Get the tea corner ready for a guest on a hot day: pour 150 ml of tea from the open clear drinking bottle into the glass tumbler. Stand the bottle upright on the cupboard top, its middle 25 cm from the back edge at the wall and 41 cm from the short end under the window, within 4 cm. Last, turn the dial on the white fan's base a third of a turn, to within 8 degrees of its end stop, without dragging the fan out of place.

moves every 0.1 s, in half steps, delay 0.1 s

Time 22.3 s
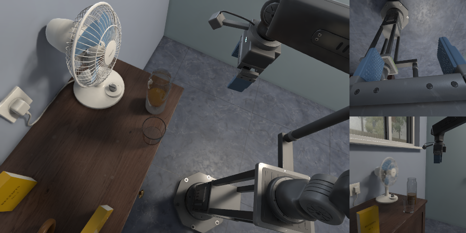C564 R559592326500600500521500598094

hold
R496504499502500502500
R490508498507500505500
R482516499515500509500
R474524500522500514500
R469532503528500517500
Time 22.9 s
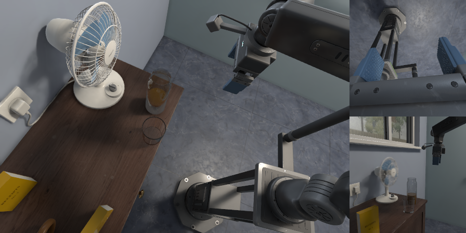C564 R556594326495600508521494598094

R468536507531500519500
R472536512531502521500
R475536514529502523500
R475536516528500525500
R474534520528500527500
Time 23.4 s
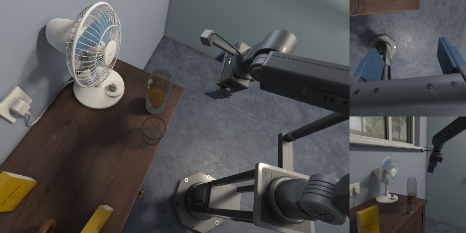C564 R549604329478591534526472593094

R472532520523496530500
R470532519519492532500
R469528513511490530500
R472520510504490525500
R478512513503492521500
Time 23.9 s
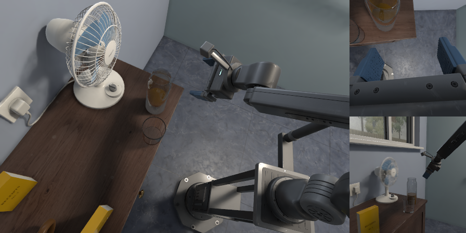C564 R541612333453576546529465589094

R474514508501488520500
R465516502494482523500
R462518500486478526500
R464516500482476525500
R467510503482476523500
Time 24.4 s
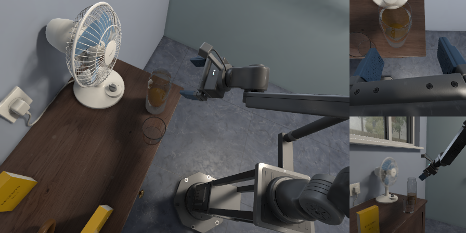C564 R532616335430565531521477595094

R471506505481474519500
R477506506481474517500
R484504510482474513500
R492502513482476509500
R498500512487482506500
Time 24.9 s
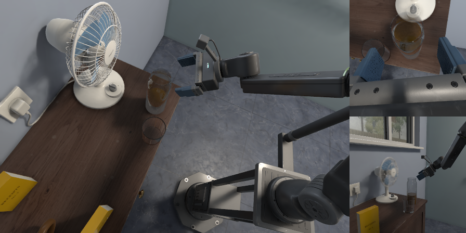C564 R527618337418557503501496600094

R501500506491488503500
hold
hold
hold
R496512501501500506500
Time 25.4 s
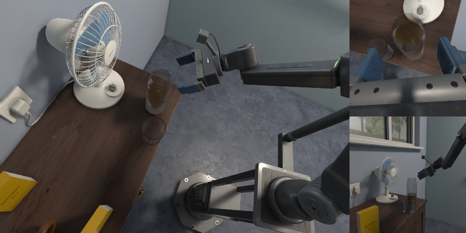C564 R527618338417556496495500600094

R490528500500500512500
R478550498498500522500
R468566499499500530500
R462578500498500534500
R458574499498500536500
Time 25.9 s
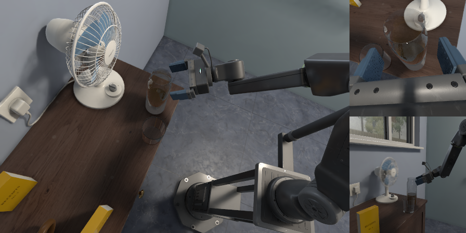C564 R521629337409540495495500600094

R460562498499500530500
R464546498500500522500
R470530499
R476520498499500504500
R486510500
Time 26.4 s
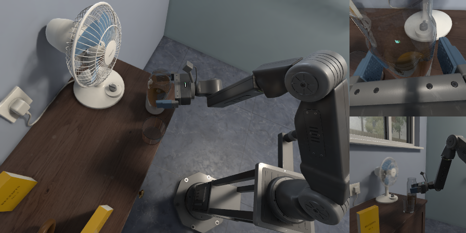C564 R512642337402521495495500600094

hold
hold
R500498500500500500478
hold
hold
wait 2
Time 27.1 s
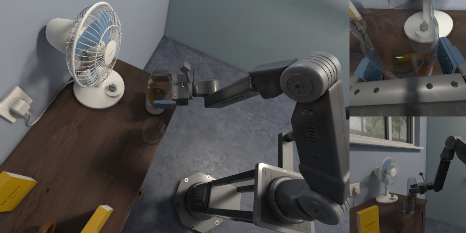C564 R511643337402520495495500600094

hold
hold
hold
hold
hold
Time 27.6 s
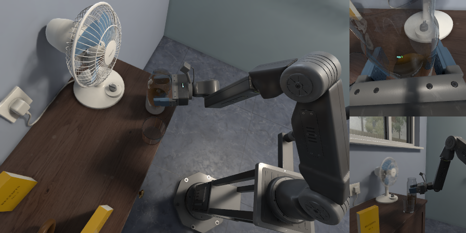C564 R511643337402520495495500600075

R500490500
R500478500502500498500
R500468500512500500500
R500466498522500502500
R498472498532500503500
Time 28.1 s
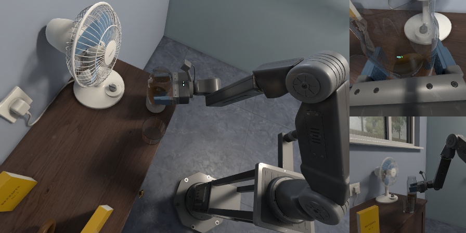C564 R511640337402521496495496600075

R498480498536500502500
R499486496538500502500
R497488495538500502500
R495494495538500502500
R497500493538500502500
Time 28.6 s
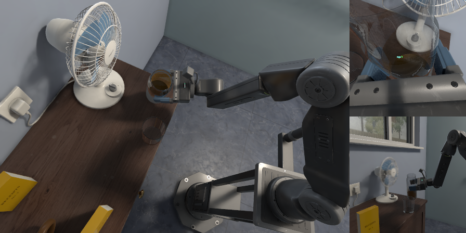C564 R510635336402520502495465593075

R497504493538500502500
R497508493538500502500
R497512493540500502500
R495514491540500502500
R495518491538500502500
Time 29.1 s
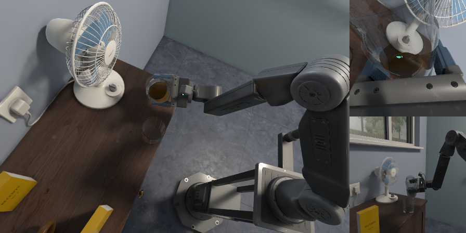C564 R509637335402516509497434575075

R497520493538500502500
R497518493536500502500
R497516493530500501500
R499512496522500502500
R500508498514498500500
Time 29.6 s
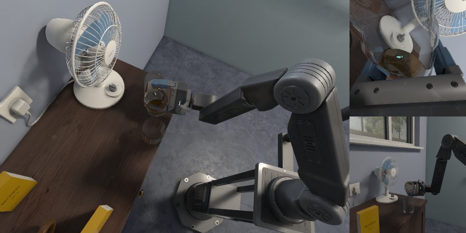C564 R508641333401510514498414550075

hold
R500498502502500500500
hold
hold
R500498500512500500500
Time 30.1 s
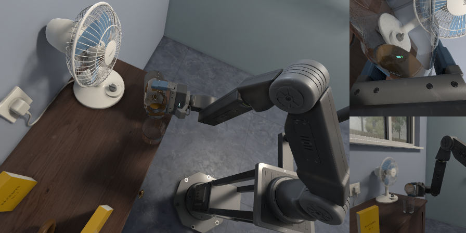C564 R508643332401509514498411545075

R500496500522500502500
R500498498524500502500
R500500498524500502500
R499500496524500502500
R499496496522500502500
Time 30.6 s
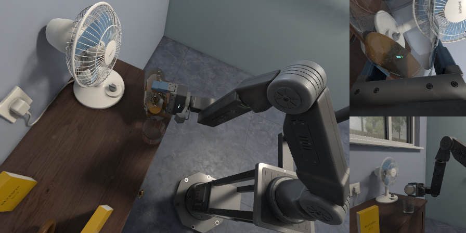C564 R508643332401506515499404528075

R500492498520500501500
R500492500516500501500
R500492498512500500500
R500494498510500500500
R500496500
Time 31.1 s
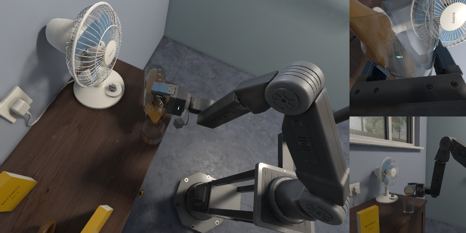C564 R508641332401503516499401515075

R500498500504500501500
hold
R500498500502500500500
R500498500502500500500
R500496500504500501500
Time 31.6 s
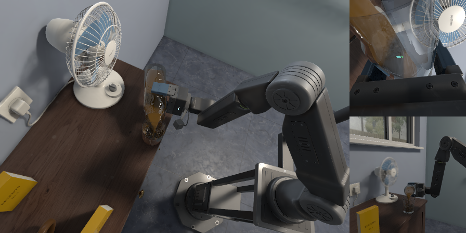C564 R508641332401503516499401511075

hold
hold
R500498498502500500500
R500498498504500501500
hold
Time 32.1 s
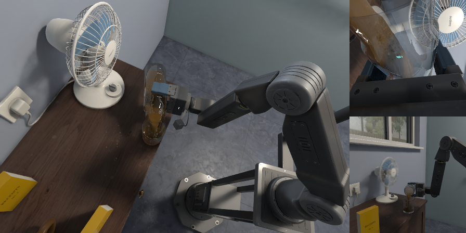C564 R508640331401502516500400509075

R500498500502500500500
R500498500502500500500
hold
R500498500504500501500
hold
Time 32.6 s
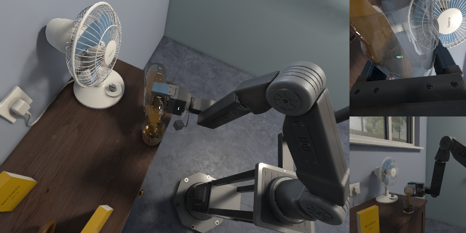C564 R508640331401502516500400508075

R500498500
R500498500502500500500
hold
R500498498504500501500
hold
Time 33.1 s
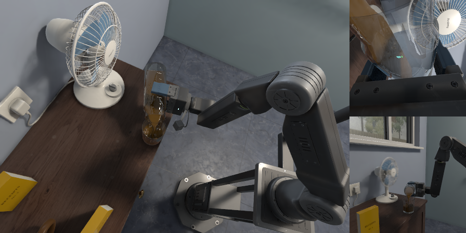C564 R508640331401501516500400506075

R500498500
R500498500502500500500
hold
R500498500504500501500
R500498500502500500500
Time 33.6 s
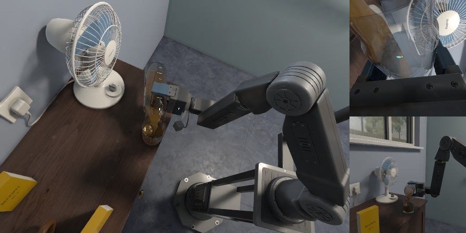C564 R508640331401500516500400504075

R500500502494500499500
R500502502486500498500
R499506504476500498500
R499510504470500499500
R499510504472500499500
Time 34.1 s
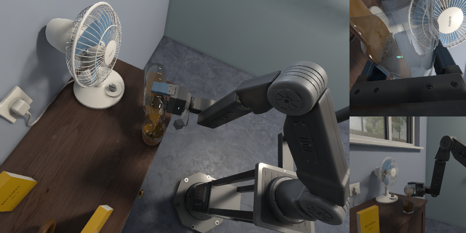C564 R508640331401503516499401513075

R500506502478500498500
R500502502488500500500
hold
R500500500500500500500
hold
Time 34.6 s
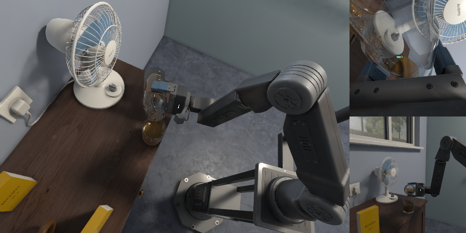C564 R508642332401506515499405530075

hold
hold
hold
hold
hold
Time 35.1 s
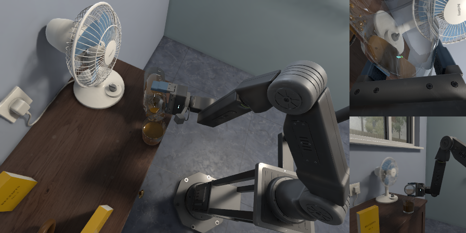C564 R508642332401506515498405530075

hold
hold
R500490500496500501500
R500480500490500500500
R496466497480502499500
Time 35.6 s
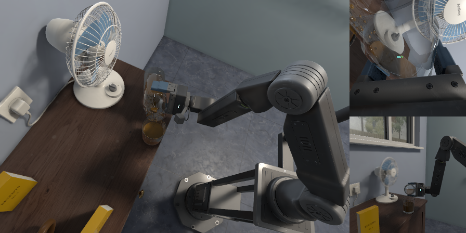C564 R508641332401506515499405532075

R491454494472502499500
R484450485467500501500
R479452478465500500500
R473456469465502500500
R466460462465502500500
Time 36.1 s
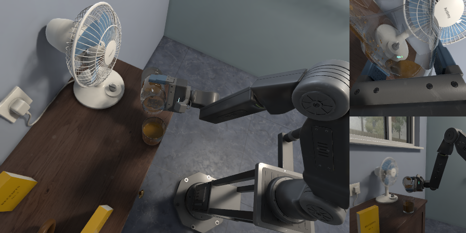C564 R504629329402511513499418558075

R461466455464500500500
R457470450464500500500
R454476446466502498500
R451480441466502498500
R449484439465500500500
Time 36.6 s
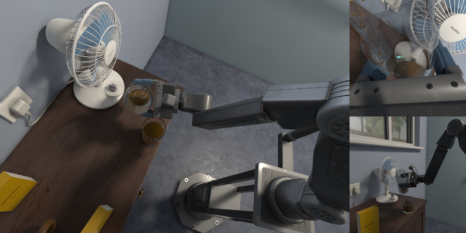C564 R493622315402516510499442582075

R448490437464500500500
R446496434464502500500
R444500432465502500500
R444510432466500498500
R446518434464500498500
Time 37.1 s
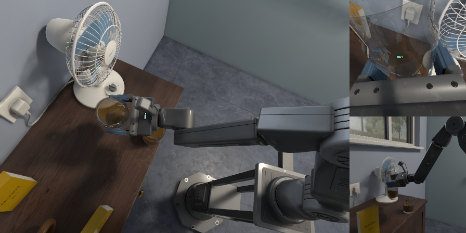C564 R479620298402519505500473596075

R448532437464502500500
R451546441467502501500
R461562453480500501500
R473570467
R485564481498500500500
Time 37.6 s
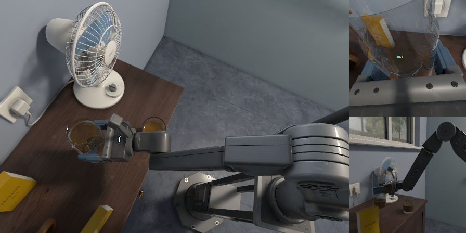C564 R467630284402520501501499600075

R493548491
R499530496
R500518500
R500512500
R500508500500500498519
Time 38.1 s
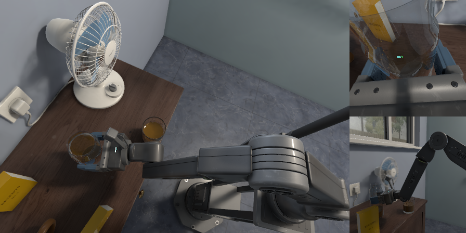C564 R465642281402520501501500600075

R500504500
hold
hold
hold
hold
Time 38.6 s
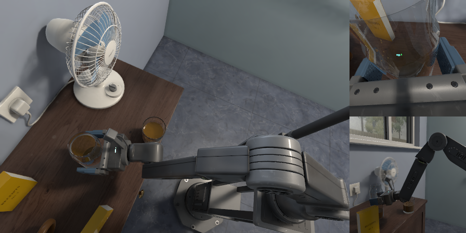C564 R465643281402521501501499600094

hold
hold
R510488502
R522472502
R540448501
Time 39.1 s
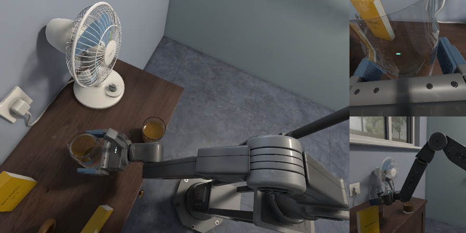C564 R465642281402521501501499600094

R554430503500500500460
R565420509499498496460
R570420518499496492460
R570432540500494488500
R565450561502494486500
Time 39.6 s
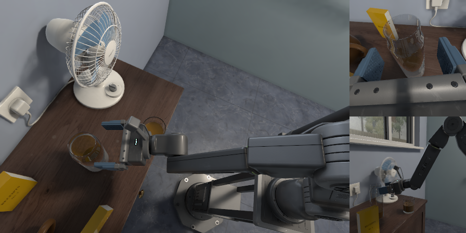C564 R480625283403524500500500600094

R554480582501494484460
R541508596501492482463
R528534602501492482500
R514550600503494484500
R503560596502494488500
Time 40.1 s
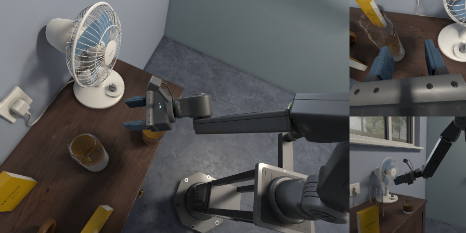C564 R493623308408540493492499600048

R497566593500496488500
R492572588500496488500
R484574585502496490500
R477576581501496492500
R471574578501498492500
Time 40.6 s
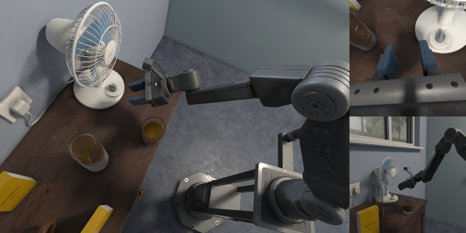C564 R491641332413549490488499599040

R462570571501498492500
R455562564501498492500
R460542546501498494500
R469522527501500496500
R482508511
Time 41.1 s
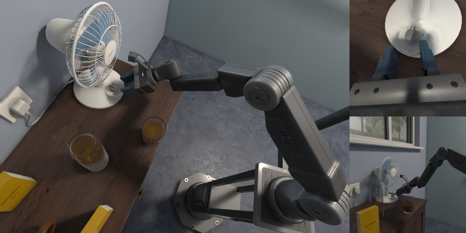C564 R481657348417554488485500599040

R491502503500500500500
hold
hold
hold
hold
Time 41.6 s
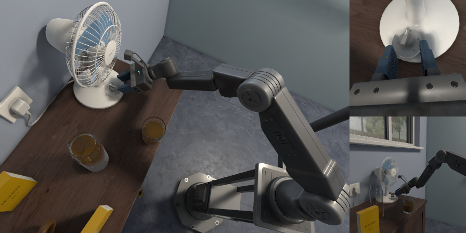C564 R480657349417555488485500599040

R496500499500496500500
R488504498500490500500
R478508498500480500500
R468508497500472500500
R467506493500470500500
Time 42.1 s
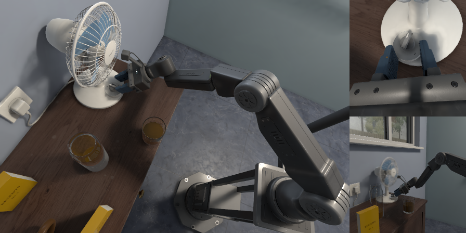C564 R477658348418555482478500598040

R467504489500470500500
R475504490500476500500
R485502493500486500500
R492498497500494502500
hold
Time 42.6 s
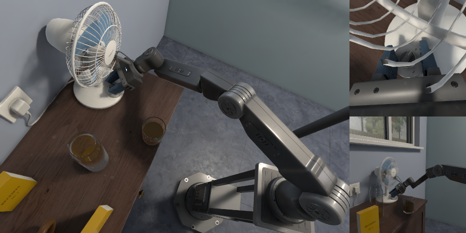C564 R470659346425555464457500590040

R500500500
R500500500500500500481
hold
hold
hold
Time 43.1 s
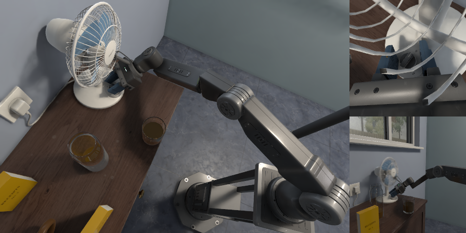C564 R470659346425555463456500590034

hold
hold
R499500504502502500493
R499500506502508500504
R497500506502518500500
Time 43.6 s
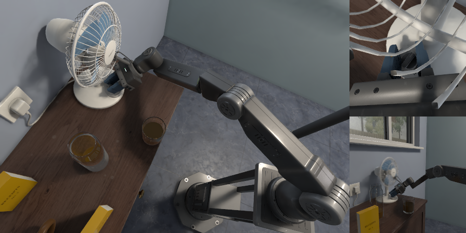C564 R470659345425555463455500590027

R497498508502530500500
R497498508500536500500
R497498508500540500500
R497498508502542500500
R499498506502542500500
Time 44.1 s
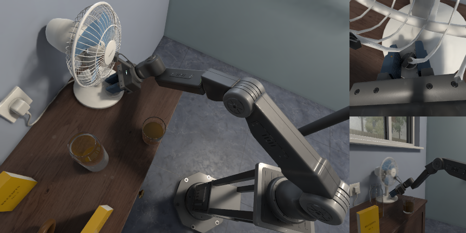C564 R470659346418555482479500598027

R499498506502540500500
R499498506500540500500
R499498506500540500500
R499498504500540500500
R499498504500538500500
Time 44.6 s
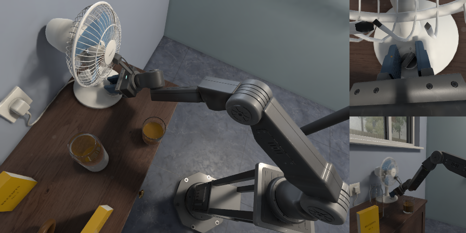C564 R470659348418555517520500598027

R499498504500536500500
R499498504500532500500
R500498502500528500500
R500498502500524500500
R500498500500518500500
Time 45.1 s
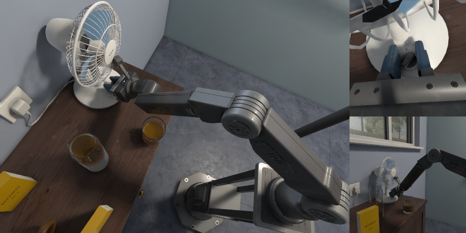C564 R470660349426555539546500589027

R498498498500512500512
hold
R496498497500502500500
R500500500
hold
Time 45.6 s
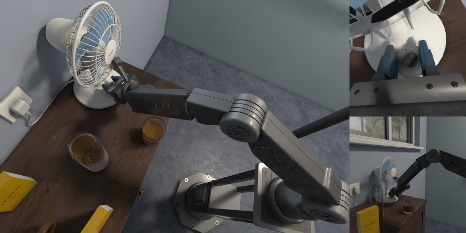C564 R470659349430555546555500584039

R502502500500496500500
R500500500500490500500
R498498500500484500500
R498498500500478502500
R498500498500474502500
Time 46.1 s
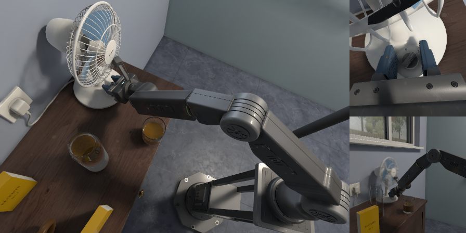C564 R470659349427555540548499588039

R499502496500470500500
R499500496500464500500
R499500494500462500500
R499502494500460500500
R499502494500460500500
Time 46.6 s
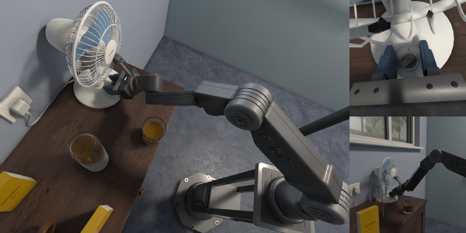C564 R470659348418555519523500597039

R499500496500460500500
R499500496500460500500
R501500496500458500500
R503500496500458500500
R503500496500460500500
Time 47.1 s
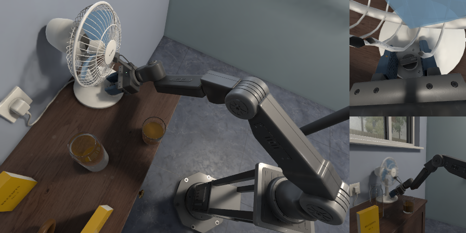C564 R469659347417555489486500599039

R501502494500462500500
R501502496500468500500
R502500498500478500500
R502500500500488500500
hold
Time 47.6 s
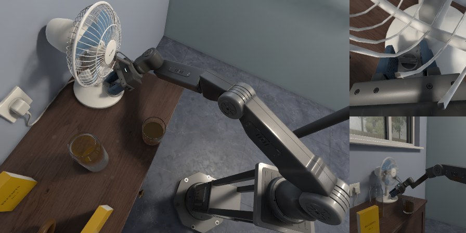C564 R470660346424555464457500590039

hold
R498498500502500500481
hold
hold
hold
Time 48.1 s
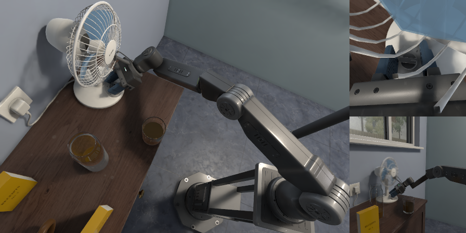C564 R470659346425555463455500589039

hold
hold
hold
hold
R500500502500502500500
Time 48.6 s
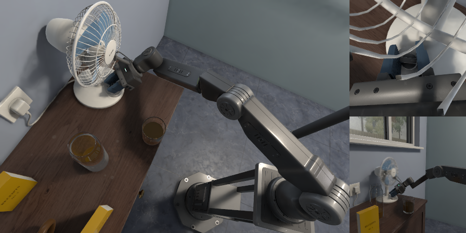C564 R470660346425555463455500589028

R500500502500510502500
R499500504500518502500
R497498504500528500500
R497498504500536500500
R497498504500538500500
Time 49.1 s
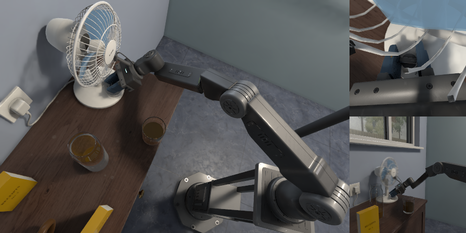C564 R470660346421555472466500594028

R499498504500538500500
R499498504500540500500
R499498504500540500500
R499498504500540500500
R500498502500538498500
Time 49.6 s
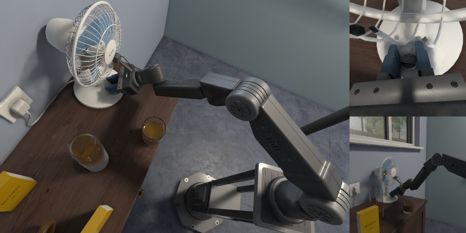C564 R470660347416554502502500600028

R500498502500538498500
R500498502500538500500
R500498502500536500500
R500498502500532498500
R500498502500528498500
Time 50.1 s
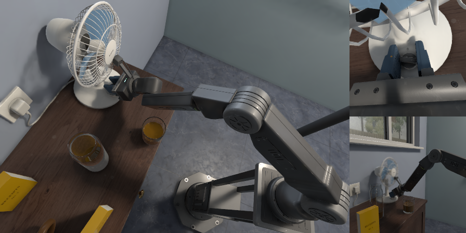C564 R470660349423554533539500592028

R500498500500522500500
R500498500500518500500
R498498500500512500500
R496498497500506500500
hold
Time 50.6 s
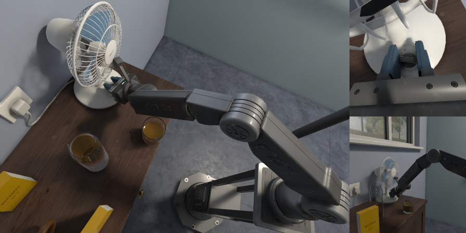C564 R470660349429554546554500584028

hold
hold
hold
R498498500500500500512
hold
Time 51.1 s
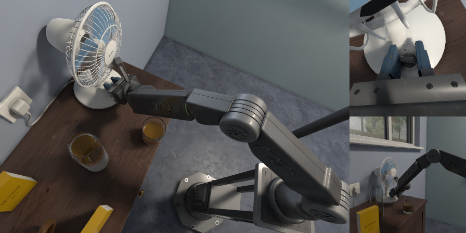C564 R470660349430554546555500583028

hold
hold
hold
hold
R504498501
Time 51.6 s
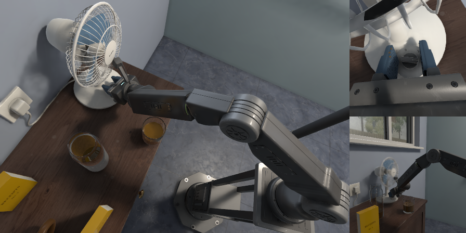C564 R470659349430554546555500583040

R511494496
R527486494
R545474499
R561464512500500500540
R566456529500500500540
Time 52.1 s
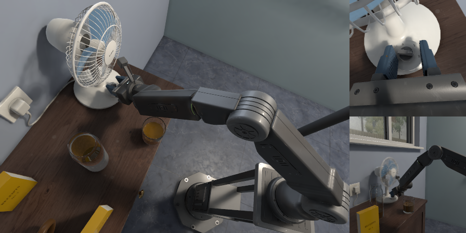C564 R476656348430554546555500583040

R562454543500500500540
R553456547500500500540
R542464541500500500540
R527476531500500500538
R514486516
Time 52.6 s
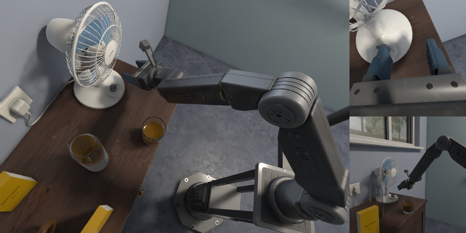C564 R491644358430554546555500584069

R505494507
hold
hold
hold
hold
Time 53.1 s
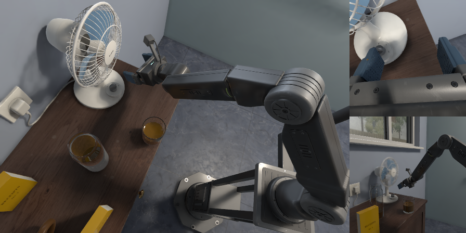C564 R493643360430554546555500584094

hold
hold
hold
hold
hold
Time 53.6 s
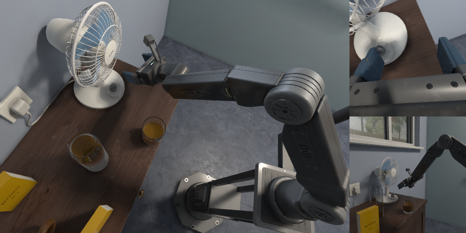C564 R492643360430554546555500584094

hold
hold
hold
hold
hold
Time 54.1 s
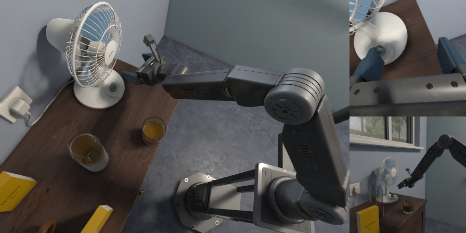C564 R492643360430554546555500584094

hold
hold
hold
hold
hold
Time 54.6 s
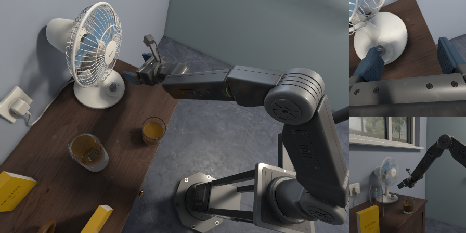C564 R492643360430554546555500584094

hold
hold
hold
hold
hold
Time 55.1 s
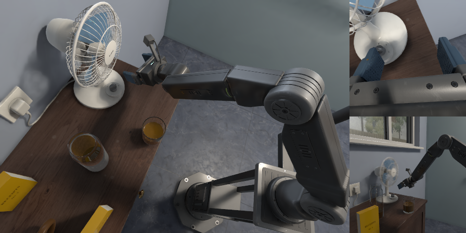C564 R492643360430554546555500584094

hold
hold
hold
hold
hold
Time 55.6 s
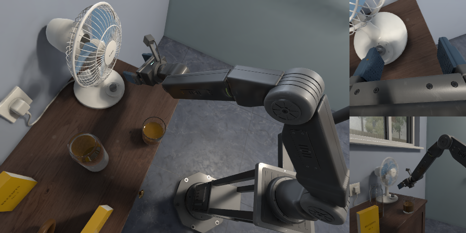C564 R492643360430554546555500584094

hold
hold
hold
hold
hold
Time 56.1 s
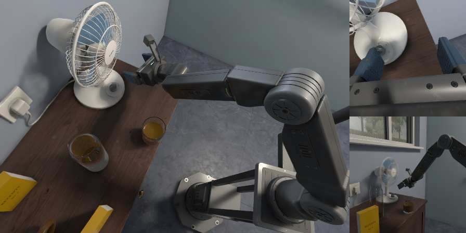C564 R492643360430554546555500584094

done
